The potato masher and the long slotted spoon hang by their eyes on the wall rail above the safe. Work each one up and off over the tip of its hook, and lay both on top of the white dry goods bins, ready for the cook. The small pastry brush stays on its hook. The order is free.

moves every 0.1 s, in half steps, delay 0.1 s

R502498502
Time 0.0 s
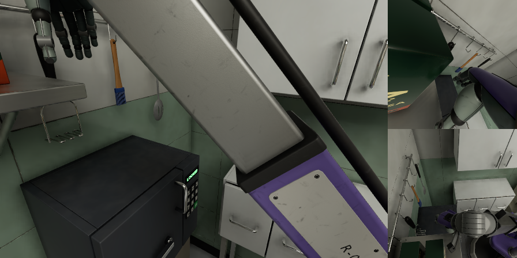C522 R442503339500600500475500597093t515490622i521603619m504605623r487605619l472601598e470470311

hold
Ri501500500r500493502l500498501
Ri502500500m501500500r500464501l501481507
Rm502500500r501442485l504457503
Rm502500500r503438464l509439482
Ri501500500r504460461l509451468
Rr503483471l507473470
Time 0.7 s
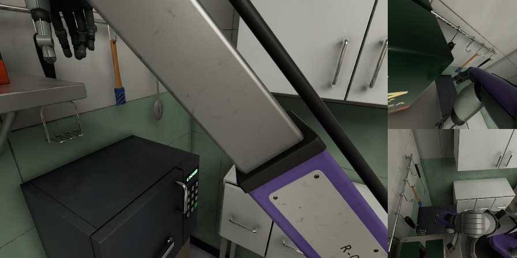C522 R442503339500600500475500597093t515490622i523603619m506605623r490541599l477548596e470470311

Rr501497489l503492483
Rr500499494
R504498504500500502500t500504500i500497501m500496500r500499497l501499497
R505498507498500504500t500507500i500494502m500493500
R506500515497500508500t500510500i500491503m500490500
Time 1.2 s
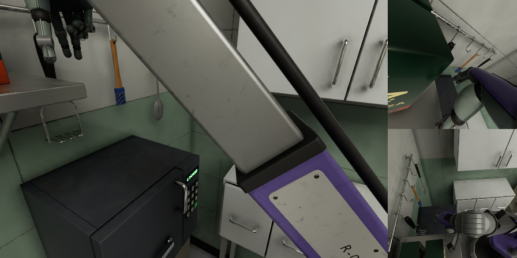C522 R442503340499600500475500597093t515492622i524602620m506603623r491532579l481532571e471470312

R507500525497502512500t500511500i500492502m500489500
R508500535496502519500t500511500i500491502m500489500
R509502541495502525500t500512500i500491501m500489500
R507506545495502531500t500510500i500490501m500489500
R507508547494502533500t500507500i500489500m500490500
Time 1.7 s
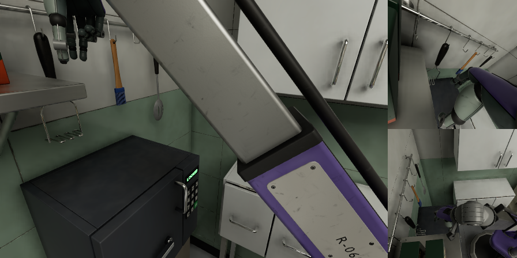C522 R443503347484599496476500597063t515509622i524588623m506587623r491531579l481532571e479474320

R505512546492502535500t500506500i500495500m500495500
R503514544492502537500t500505500i500496500m500496500
R500518538494502537500t500498500i500498500m500497500r500500499
R498518534494502537500t501509498i499491499m500491498r500499496l501500497
R498518532492504537500t500498500i500498500m501500500r500500499l501500500
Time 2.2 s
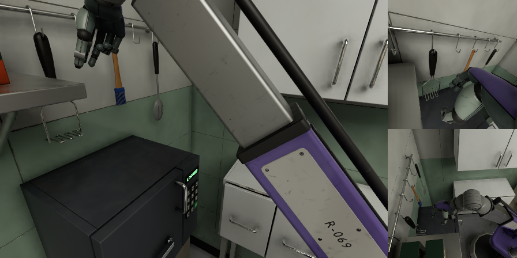C522 R442507358454589491478498597048t515515622i524579623m506578623r491531578l481532570e491484331

R499516528492504537500t500501500m500502500
R501514526492502537500
R501514524492502537500
R500512522492504537500i500501500
R500512518492504537500
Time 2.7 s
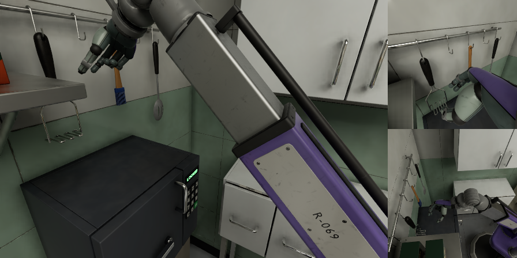C522 R440510365428568487480499598046t515517622i524577623m506578623r491531578l482532570e500498337

R500512518492502537500
R500510518492502537500
R500510518492504537500
R498512518492504537500
R498512518492502537500
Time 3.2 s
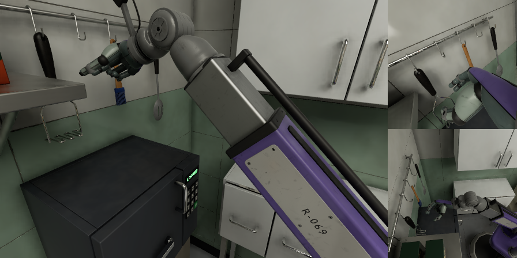C522 R438512369410540485483499599046t515517622i524578623m506578623r491531578l482532570e506514340

R498512518492502537500
R500512518492502539500
R498512516492504537500
R498512516492504535500
R498510516494502533500
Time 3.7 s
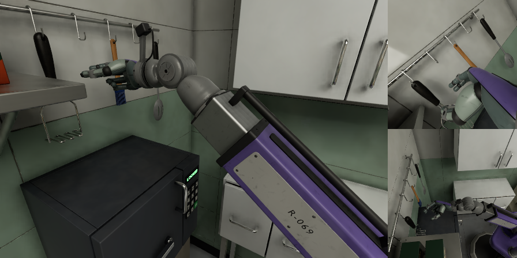C522 R436515374401508485485501599046t515517622i524578623m506578623r491531578l482532570e508530343

R500508514495502527500
R499506510495502523500
R501504506496502517500
R500502504497500510500
R502502504499500506500
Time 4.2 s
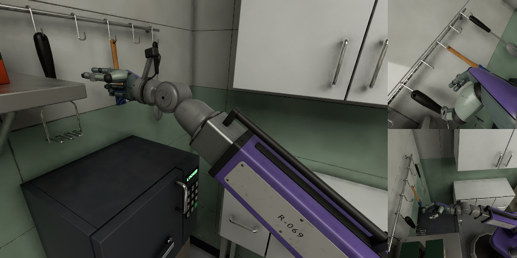C522 R436516377402487487486502599046t515517622i524578623m506578623r491531578l482532570e506538344

hold
hold
hold
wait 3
R504496500
R506496499
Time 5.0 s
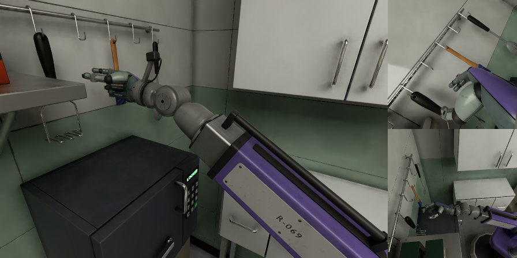C522 R436516377402485487486502599046t515517622i524578623m506578623r491531578l482532570e506539344

hold
hold
hold
R496496498t500502500i500498500m500498500
R487494495i500499500m500499500
R473494491500500498500t500510498i500495500m500495499r500499498l501500499
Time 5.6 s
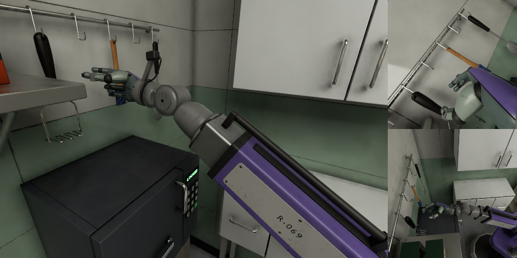C522 R434515377402485487486502599044t515518622i524577623m506577623r491531578l482532570e505538344

R460492488t500502500i500498500m500498500r500499500l500501501
R450490486500502498500t500505499i500497500m500497500r500500499l500501500
R446490484t500497501i500501500m500501501r500500501l500501501
R446490486
R452490489498500500500i500501500
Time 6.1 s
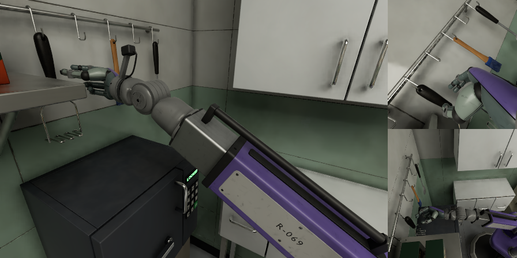C522 R421514373402487487487503599038t515521622i524575623m506575623r491531578l481533570e493535342

R463492492
R471494495t500502500i500498500m500498500
R480496498t500505500i500495500m500494500
R490496499t500505500i500495500
Rt500505500i500495500m500494500
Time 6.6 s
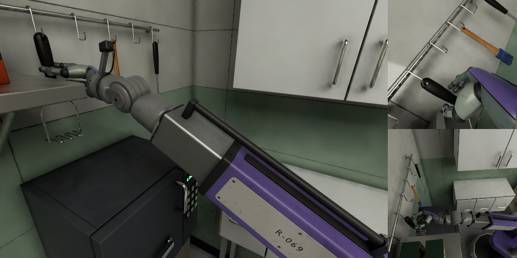C522 R413513372402487487487503599032t515524622i524571623m506571623r491531579l482533570e486534341

Rt500504500i500495500m500494500
R502498500t499504500i500495500m500494500
R502498500t499504500i500495500m500494500
Rt500504500i500495500m500494500
Rt500500499i500494499m500499499
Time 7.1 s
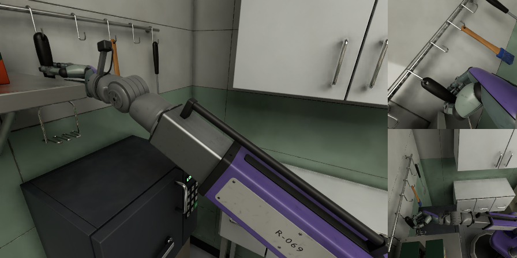C522 R413513372402487487487503599021t515528623i524565623m506563624r491531579l482533570e486533341

Rt501509497i499496499m500496498r500500498l501500500
Rt502518494i499493498m500492496r500499496l501499497
Rt502525490i498490497m500489495l502499496
Rt502523491r500499496
Ri498489497r500499496l502500496
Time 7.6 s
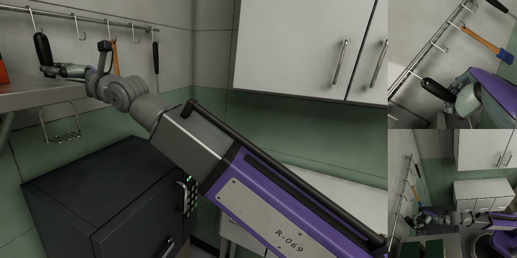C522 R413513372402487487487503599018t515530621i523564623m507563623r492530575l483532567e486533341

Rt502521492m499488495r500499496l501499496
Rr500499496l501499496
R506496499497500494500r500499496l501499496
R514494496494500487500r500499496l501500496
R519490492492500479500r500499496
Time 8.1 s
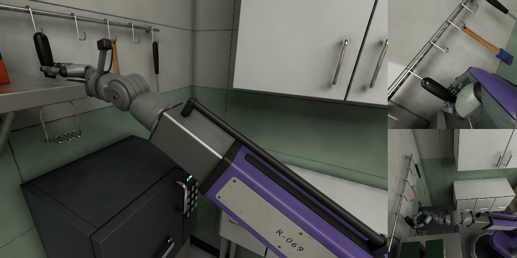C522 R414512372401490488487506599018t515530621i523564623m506563623r492529570l484530560e487531341

R523488491489500471500r500499496l500500498
R525486489486498467500r500500496l500500498
R527484489486498465500
R527482489486498463500
R527480491486498463500r500500497
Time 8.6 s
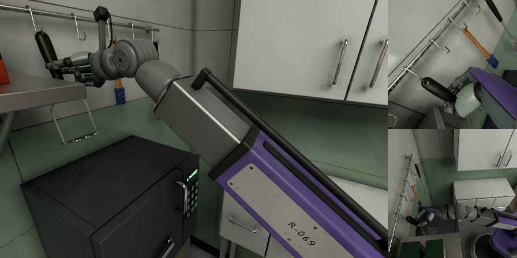C522 R420510369402517486490521597018t515530621i523564623m506563623r492528566l483531557e490514339

R525480491484498464500
R523480491484496464500
R523478491486496463500
R523476493486496465500
R523476493484496464500
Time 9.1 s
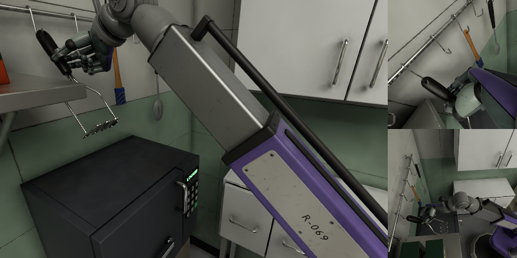C522 R425506367413545480497536593018t516530622i523564623m507562623r492528565l483531556e489493342

R521474494484496464500
R519474494484496466500
R518472496484496468500
R514472496485496472500
R512474497487498477500
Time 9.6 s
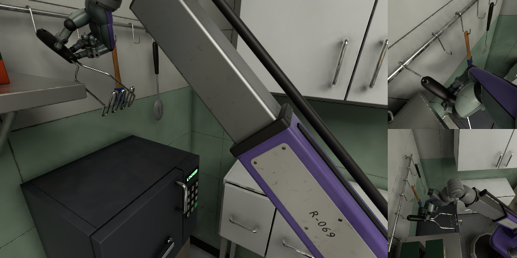C522 R429501366430564469507549587018t517530622i523564623m507562623r492528565l483531556e481474347

R510474497492498483500
R508476499495498491500t499521492r500501498
R506476499498500496500
R504476500
R504474498
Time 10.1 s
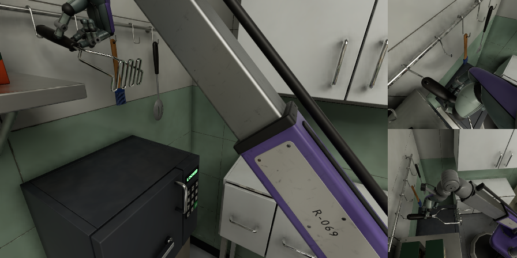C522 R430495365436569466511552585018t515530621i523564623m506563623r492529564l483531556e478466349

R504476498
R506478497
R510480497
R512484497
hold
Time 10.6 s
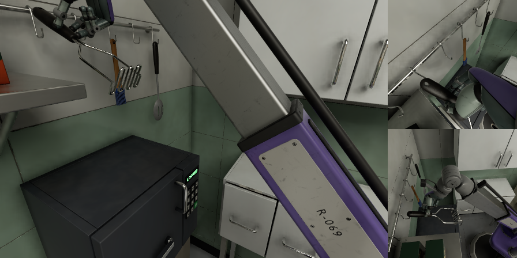C522 R432490364435568466510552585018t513530621i523563623m506563623r492529564l483531556e479461348

hold
Rt504521493i499490498m499486494
hold
hold
hold
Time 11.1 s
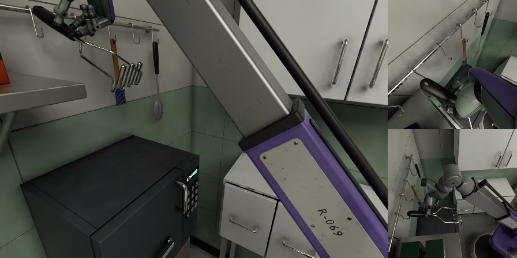C522 R431490364435568466510552585018t513530622i523563623m506563623r492529564l483531556e479461348

R508502501
R516506502
R527516507
R538524514500500498500t505521492
R549534527500500496500
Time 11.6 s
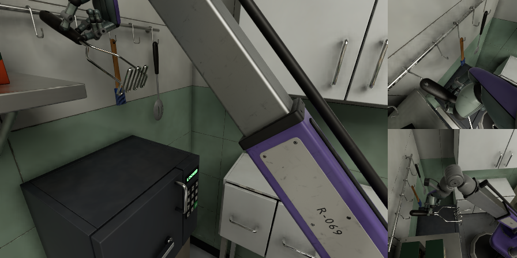C522 R436494366436569466511552585018t514530622i523563623m506563623r492529564l483531556e483465349

R560542535
R572548546499502494500
R576552552499502494500
R579554557501504492500
R579556559501504492500
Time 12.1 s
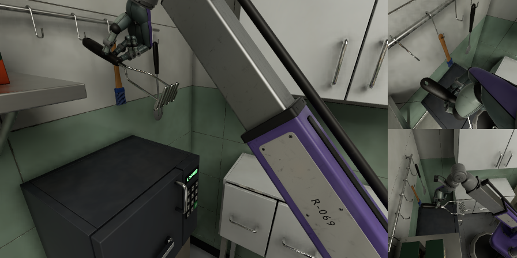C522 R453507378438571467514552585018t515530622i523563623m506563623r492529564l483531556e498476359

R579556559501502490500
R581558557501502490500
R583560553501504490500
R582562549501504490500
R580566545501504490500
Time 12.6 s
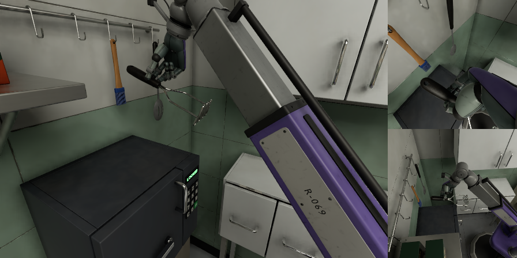C522 R474523392443575468520550584018t515530622i523563623m506563623r492529564l483531556e513490369

R579566543501504490500
R581568541501504490500
R579572537501504488500
R577574536501504488500
R576576534501504488500
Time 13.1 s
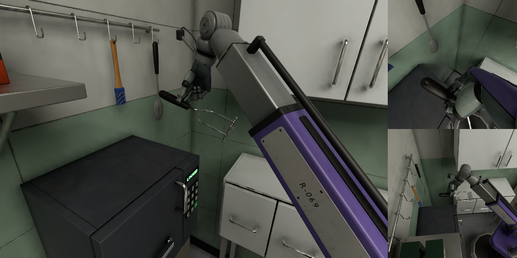C522 R494542402448580470526548584018t515530622i523563623m506563623r492529564l483531556e526505376

R576578532501504488500
R572582528501504488500
R567584527501504488500
R567588527501504488500
R563588525501504488500
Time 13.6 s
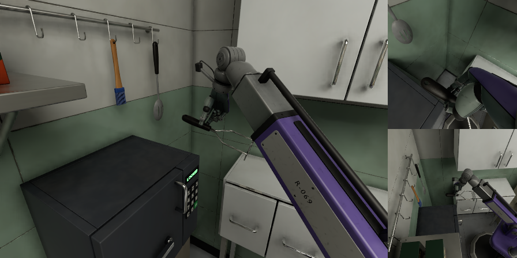C522 R512564410455585472533545583018t515530622i523564623m506563623r492529564l483531556e538524381

R559590525503504488500
R555592526502504486500
R555594526500504486500
R556592530500504486500
R554590534503506488500
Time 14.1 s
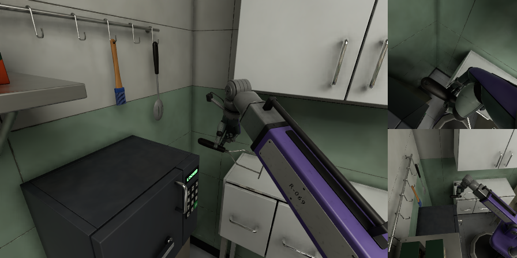C522 R526588417463589473540541582018t515530622i523564623m506563623r492529564l483531556e545544385

R559586540503506488500
R561578543501504488500
R570566550501504490500
R577554554501504492500
R585542555501502492500
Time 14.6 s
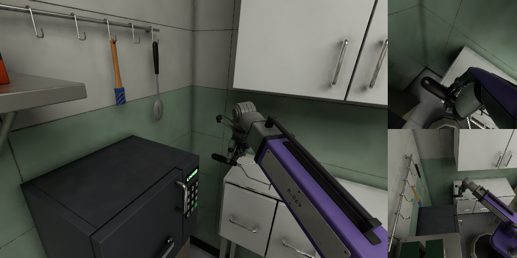C522 R543608429470592475547537580018t515530622i523564623m506563623r492529564l483531556e555559394

R589532554501502492500
R588520550501502494500
R586512545502502496500
R575506536502502496500
R561502527
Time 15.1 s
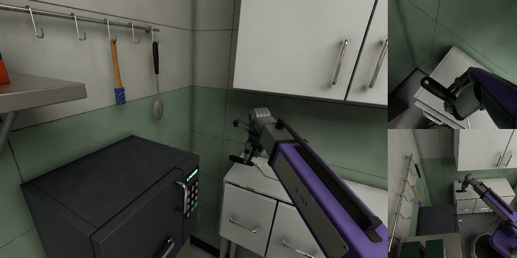C522 R565614441473593475549535579018t515530622i523564623m506563623r492529564l483531556e570564405

R540498518
R525496509502500498500
R512496503
hold
hold
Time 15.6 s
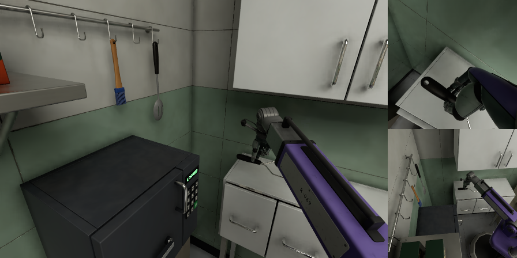C522 R571614444474594476550534580018t515530622i523564623m506563623r492529564l483531556e575564407

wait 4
R500498498
hold
hold
hold
R508504497
R513512494
R525524489
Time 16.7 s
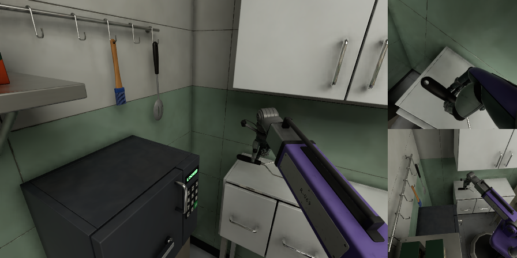C522 R572616443474594476550534580018t515530622i523564623m506563623r492529564l483531556e576565407

R533536486
R536546484
R537550486
R527548489
R517540494
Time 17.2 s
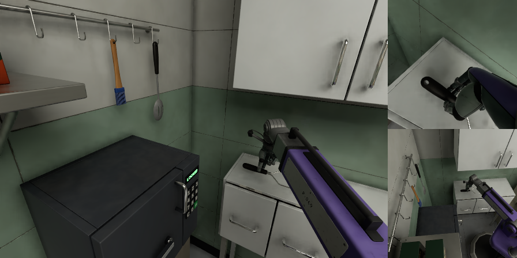C522 R580627440474594476550534580018t515530622i523564623m506563623r492529564l483531556e582575403

R507532495
R502522498t501516494i500492498m499490496
R500514498t500506499i500497500m500497499r500500499
R500506500t499500500i500501500m500501500r500500499l499500500
Rt499499500r499500500l499500500
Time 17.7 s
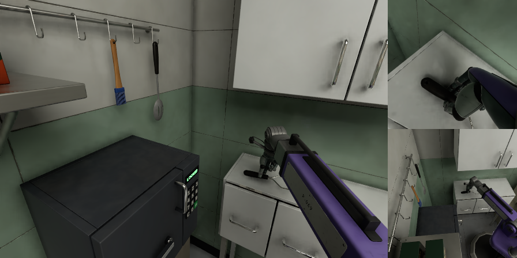C522 R581633440474594476550534580020t516529622i524565623m506563623r493529564l483531556e583579403

R500502498m500501500r499500500l501500500
Rt500499500i500502500m500501500r500500501l501500500
R500496498t500498500i500506500m500503500r501500500
Rt500494500i500508500m500509500r500500503l500500502
Rt500491500i500511500m500514499r499501507l500500509
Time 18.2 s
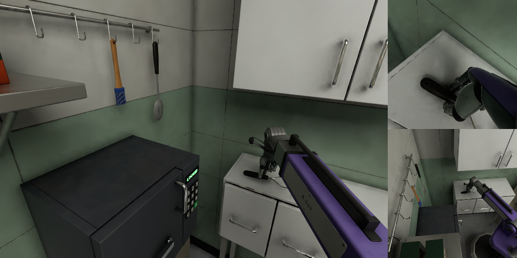C522 R581633439475594476550534580028t515525622i524571624m506567623r493529565l483531556e583579403

Rt500494500m500511500r499501506l500500507
R502500500i501507499m500509500l500501509
Ri501505499r500501503l500501506
Rr500501503
Rt500501500i500501498r500501503l500502505
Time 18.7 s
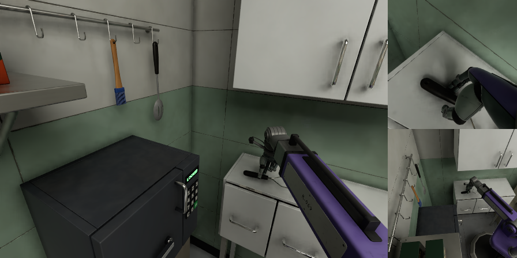C522 R581633439475594476550534580042t515519622i524577623m506575622r492530574l482531567e583579402

Rr500501503
Ri500499499l500501502
R502498500i500498501m500505502l500500502
R502492500l500500501
R500482500i500498501m501504502
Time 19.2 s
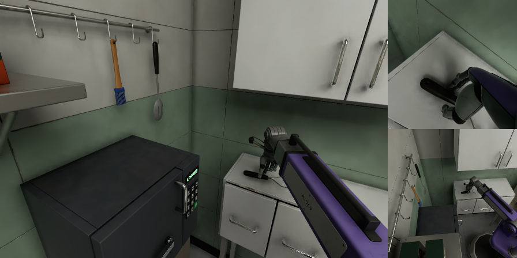C522 R581632440475594476550534580042t515520622i524576623m506578623r492531578l482532570e583579403

R500472498m501501501
R494460499502500502500m500497499
R482452502505502506500m500496499
R466448504507502509500t500499500i500501500
R454446503512504513500m500499500
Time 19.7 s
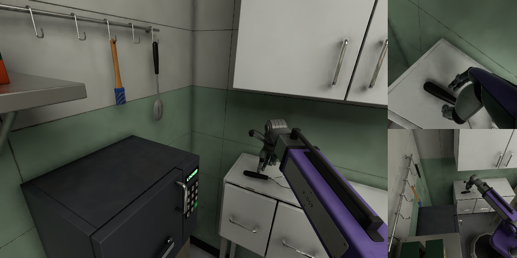C522 R577622440471594479550533580040t515520622i524575623m507576623r492531578l482532570e581571402

R438448503516506516500
R422450505519506522500
R414452504523506526500
R410450502525508527500
R409448500525508527500
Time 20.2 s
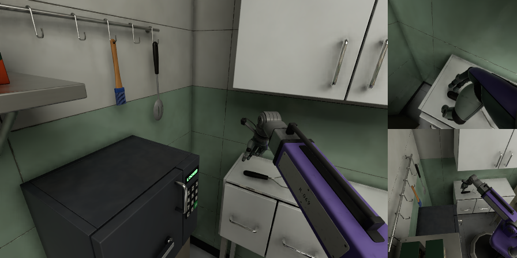C522 R556609442454589498549527583041t515519622i524576623m507576623r492531578l482532570e571564394

R411442500525508527500
R413436500525508527500
R417434499525508527500
R419432499525508527500
R422428501525508527500
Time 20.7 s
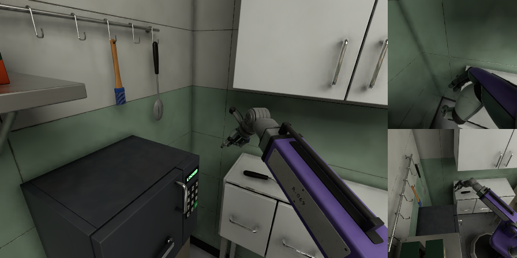C522 R533592444436574520550520585041t515519622i524576623m507576623r492531578l482532570e559560385

R424426501525506527500
R426424500525506527500
R428422500525508527500
R429418498525508525500
R431418498525508525500
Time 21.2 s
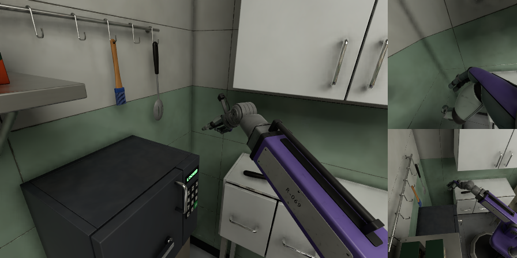C522 R513572444424552539551513585041t515519622i524576623m507576623r492531578l482532570e547554379

R431418498525508527500
R433416496525506527500
R437416491525506527500
R438416489525508527500
R438414485525508527500
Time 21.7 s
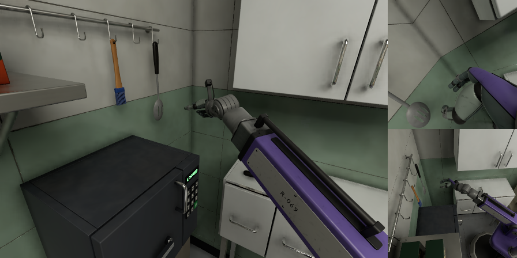C522 R495549443418524552555507583041t515519622i524576623m507576623r492531578l482532570e533549374

R441414480525508525500
R443412478527508527500
R447414476525508527500
R451420473525508525500
R461432474521506522500
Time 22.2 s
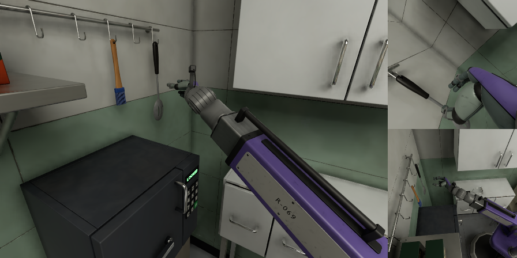C522 R480527438420494560560502580041t515519622i524576623m507576623r492531578l482532570e518543369

R469444477518504518500
R480458482514504513500
R486472487509504509500
R495484494505502506500
hold
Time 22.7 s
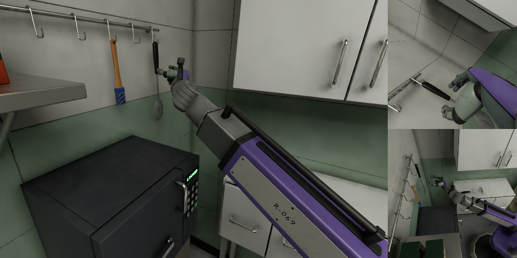C522 R474517434423480561562500578041t515519622i524576623m507576623r492531578l482532570e511541366

hold
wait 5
R506498499
hold
hold
hold
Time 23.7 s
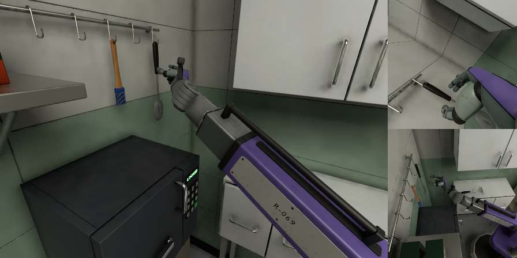C522 R474517434423480561562500578041t515519622i524576623m507576623r492531578l482532570e511541366

R501496508500498500500t500503500i500497500m500497500
R500494520500496500500t500505499i500498500m500497499
R497492541498492498500t500501500i500499500m500498500
R494490555498488496500t500502500i500499500m500498500
R489488566498486496500t500508498i499496499m500496499r500499498l501500499
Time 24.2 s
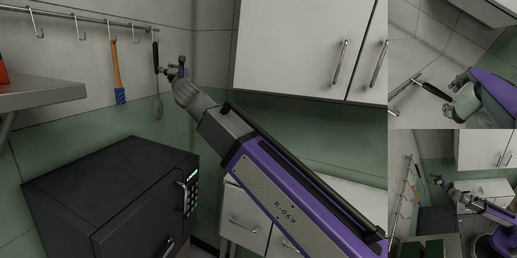C522 R472515443419482556557500582036t515522622i524574623m507573623r492531578l482532570e511539374

R486486570496486496500t500501500i499500500m500499500r499500500l500500501
R479486565496490496500t500498500i500500501m500501500
R474488551498492496500i501501501r500500501
R472490535
R474492521t500501500i500495499m500499500l501501500
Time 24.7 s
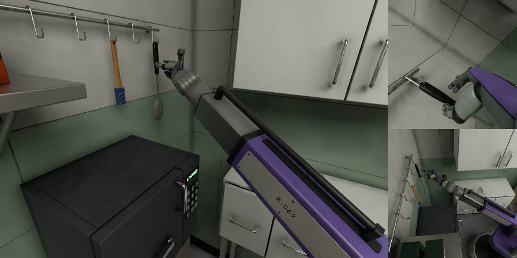C522 R465513457415485550551500586035t515522622i524572623m507573623r492531579l481532571e508534389

R479494512t500505500i500492499m500496500
R489494507
R496496502i500496500m500496500
Rt500503500i500498500m500496500
Rt500503500i500497500m500496500
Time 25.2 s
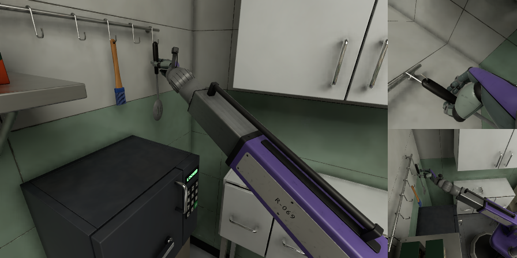C522 R462512458415485550551500586024t515527622i524565623m507568623r492531579l482533570e505534391

Rt500504500i500497500m500496500
Rt500504500i500499500m500496500
Rt500499500i500502500m500496500
Rm500496500
Rt500505499i499497500m500499500r500500499
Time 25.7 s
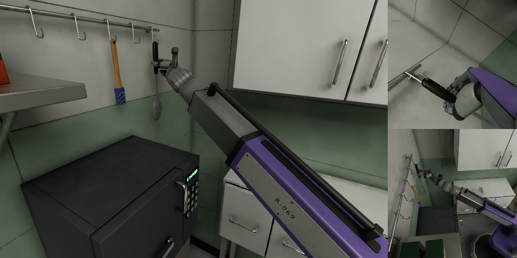C522 R463512458415485550551500586021t515528622i524565623m507563623r492531579l482533570e505534391

Rt501514496i499493499m499497498r500499497l501499498
Rt502521493i498490498m499494497r500499496l501499496
Rt502520493i499490498m499491496r500499496l502499496
Ri498489497m500490496r500499496l502499496
R504498500r500499496l501499496
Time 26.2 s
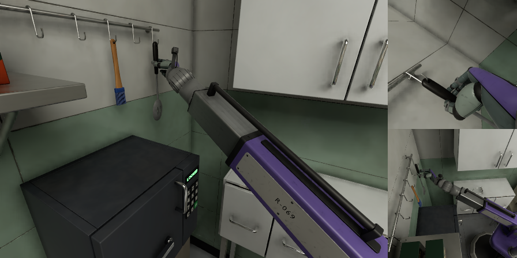C522 R463512458415485550551500586017t515531622i524564623m506563623r492530575l483531566e505534391

R508496497498500496500r500499496l501499496
R513492494493500489500r500499496l501499496
R519488492488500479500r500499496l501500496
R523486487485500474500
R524486485483500472500i499490498r500499496
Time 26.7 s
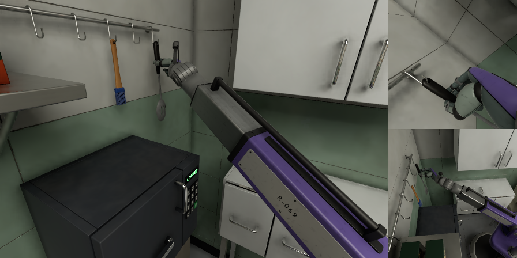C522 R465512457414500551551500586017t515531622i523563623m507563623r492529569l484530559e508527390

R524484485482500468500r500499496l500500498
R524482485482500466500
R524480485480500466500
R525480487480500466500r500500497l500501499
R523478487480498466500
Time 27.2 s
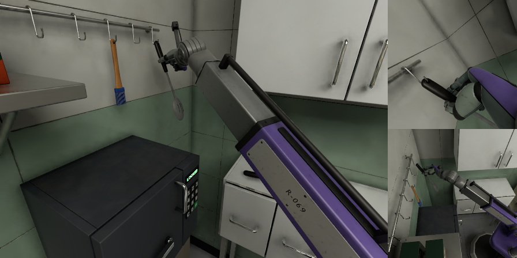C522 R471509453419533548551500586017t514531622i523563623m507563623r492528566l483530557e511510388

R523476489480500466500
R521474490480500466500
R519474490480500466500
R517472490480500466500
R515470492482500468500
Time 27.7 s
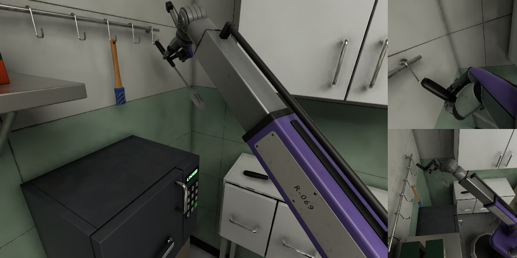C522 R476504450433563539551500586017t514531622i523563623m507563623r492528565l483531556e509491390

R513468492482500470500
R511476495485500478500
R507486495492500487500
hold
hold
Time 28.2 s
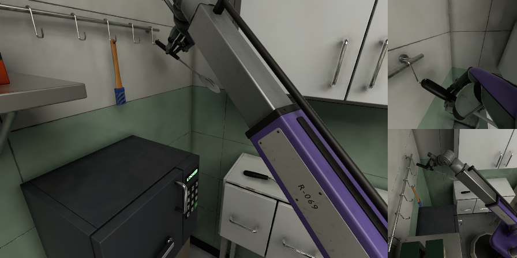C522 R478501449445577532551500586017t515531622i523563623m507562623r492528565l483531556e505480393

hold
R506488497497500494500
R506478497493500489500
R506474497493500489500
R506476497t504519493r500501498
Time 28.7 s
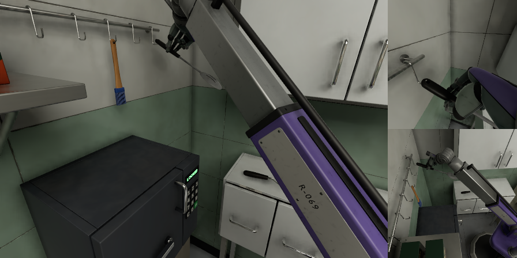C522 R478498449450582529551500586017t515531622i523563623m507563623r492528564l483531556e504476394

R506476497498500498500
R504476498
R504474498
R506474497
R509478495
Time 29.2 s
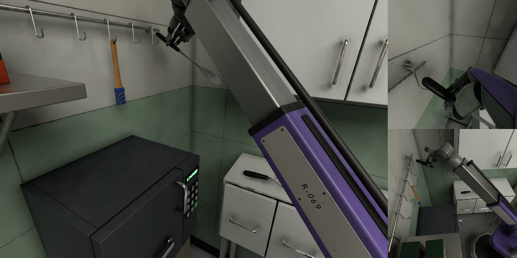C522 R479492449451582529551501586017t515531622i523563623m507562623r492529564l483531556e503470394

R513482494
hold
R506494497
hold
hold
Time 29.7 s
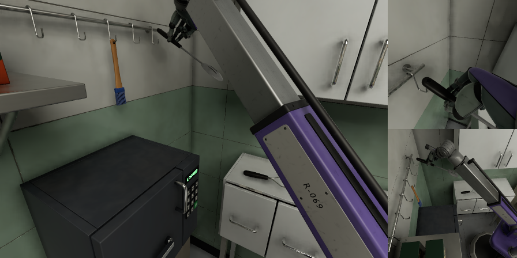C522 R480490448450582529551501586017t515531622i523563623m507562623r492529564l483531556e504468394

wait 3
R509498495
R515500490500500498500
R523510487
R529522487500500498500
R536540484500500498500
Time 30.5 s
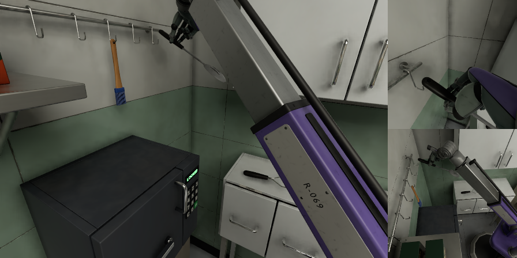C522 R483493446451582529551500586017t515531622i523563623m507562623r492529564l483531556e508471392

R540554483498500496500
R540574483495500494500
R540586483495500493500
R540598483495500493500
R542600483495500493500
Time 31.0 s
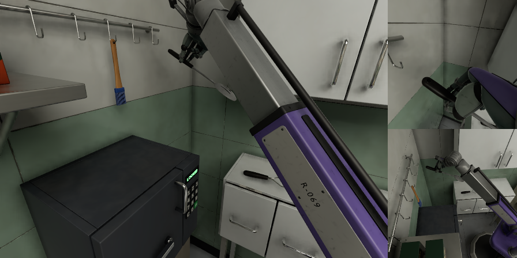C522 R493513442455585527551500586017t515531622i523563623m507562623r492529564l483531556e515488388

R543600485495500491500
R545598485495500491500
R546598483495500491500
R550598480495500491500
R550594480493500491500
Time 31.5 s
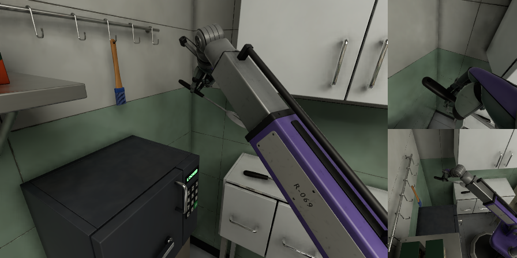C522 R504540438461589523551500586017t515531622i523563623m507562623r492529564l483531556e523511384

R554594482493500491500
R557592484493500491500
R560590483495500489500
R565588487495500489500
R567588488493500489500t502519493i499491498
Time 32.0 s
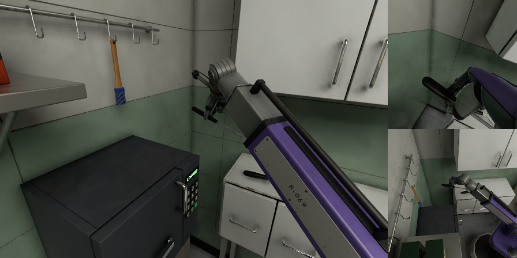C522 R518564433469593518551500586017t516531622i523563623m507562623r492529564l483531556e534532380

R570584496493500489500
R572580500493500489500
R577574507495500489500
R580570515495500491500
R583568525495502491500
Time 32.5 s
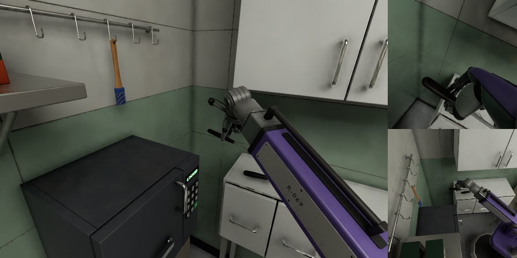C522 R538586434477596513550500587017t515531622i524563623m507562623r492529564l483531556e547548381

R584562533495502491500
R585556539495500491500
R588550544497500492500
R590546548497500494500
R588544550497502494500
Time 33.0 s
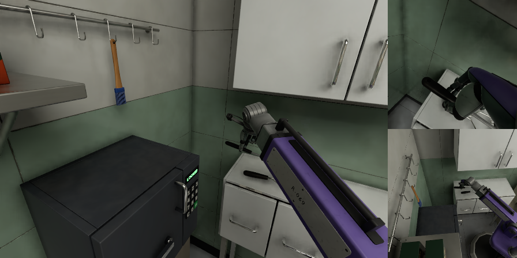C522 R560601444483598509550501586017t515531622i524563623m507562623r492529564l483531556e563559390

R590542552
R590538550500500496500
R594538550
R592538548
R592540544502502496500
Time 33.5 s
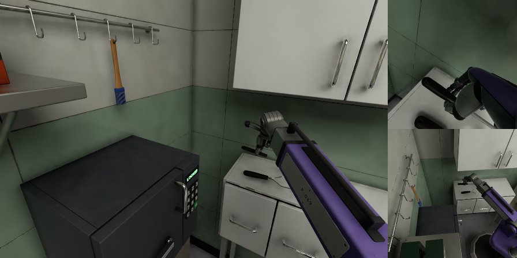C522 R583612457485599508550501586017t515531622i524563623m507562623r492529564l483531556e581568403

R585542539
R572546532
R559550525
R542552517
R529550511
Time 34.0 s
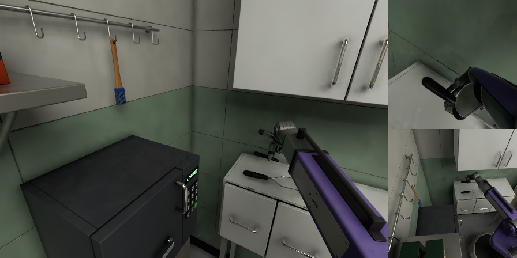C522 R601625465486599508551500586017t515531622i524563623m507562623r492529564l483531556e594578410

R513544505
R506538501
R502526500
R500518498500500500500t502514495i499493498m499493497
R500508498t501505499i500498500m500498499r500500499
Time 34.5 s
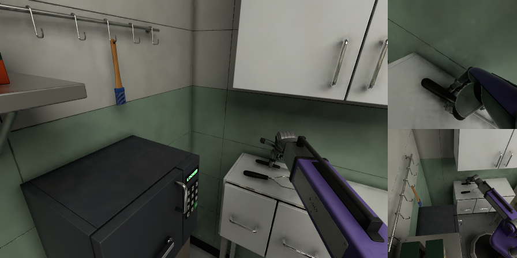C522 R603634466486599508551500586017t515531622i524563623m507562623r492529564l483531556e596586411

R500504500t500499500i500501500m500501500r500500501
Rr499500500
Ri500501500m500502500r500500499
Rt500500499i500502500r500500499
R502498498t500498499i500504500m500505501
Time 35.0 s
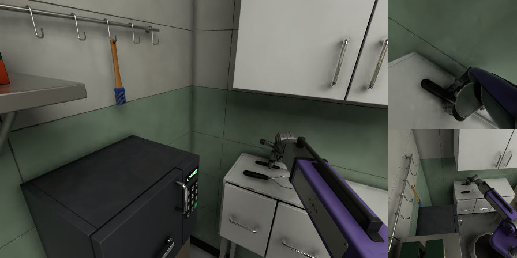C522 R603635466487599508551500586021t515528622i524564623m507563622r493528564l483531556e596587411

Rt500494500i500508500m500510501r500500503l500499504
Rt501492500i500508500m500513501r500499505l500500505
R500500500t500496501m500512501r499501509l499500510
Rt500499500m500509500r499501506l500500506
Rm499506501r499501504l500500506
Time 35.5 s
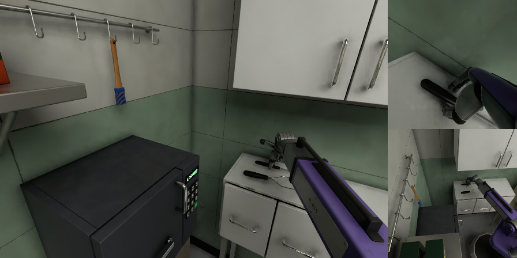C522 R603634466487599508551500586038t515521622i524573623m507576623r492529572l482531564e596586411

Rm499504501r500501503l500500504
Rm499501501r500501503
Rm500500501
Rr500501502l500501502
R502496498m500499500
R502488498m500498500l500501502
R500472500m500497500r499501501l500501502
R498456500m500497500
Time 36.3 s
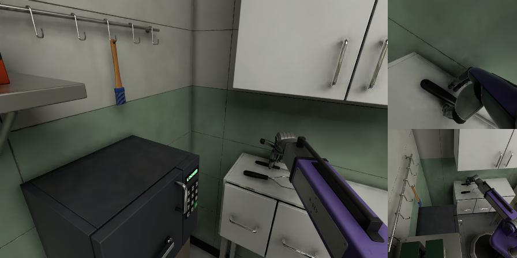C522 R603633466487599508551500586037t515522622i524573623m506576623r492531578l482531569e596584411

R492440497t500496500i500503500m500502500
R483428494t500493500i500507500m500506500
R473426493t500491500i500509500m500508500
R463430492
R463444492
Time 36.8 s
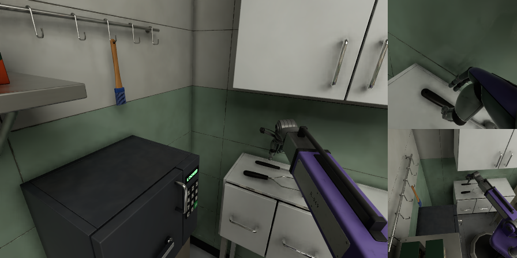C522 R598616465487599508551500586051t515515622i524581623m506581623r491532579l482532570e591570410

R473462495
R483480496
R494490499
hold
hold
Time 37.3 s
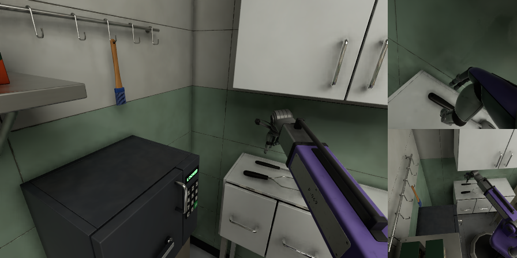C522 R593610464487599508551500586054t515513622i524583623m506582623r491532579l482532570e588566410

hold
hold
R500500498
R498500498
hold
R500498498
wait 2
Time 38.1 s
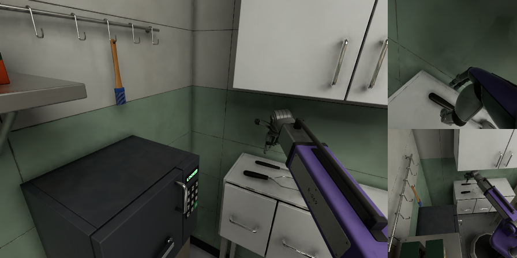C522 R593610464486599508551500586054t515513622i524583623m506582623r491532579l482532570e588566410

hold
hold
hold
hold
hold
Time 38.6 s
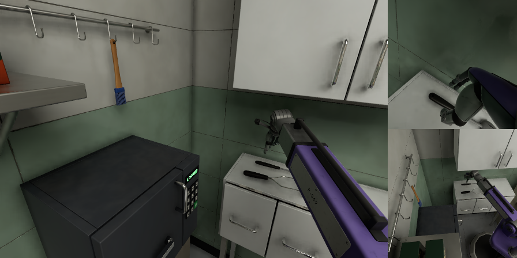C522 R593610464486599508551500586054t515513622i524583623m506582623r491532579l482532570e588566410

done
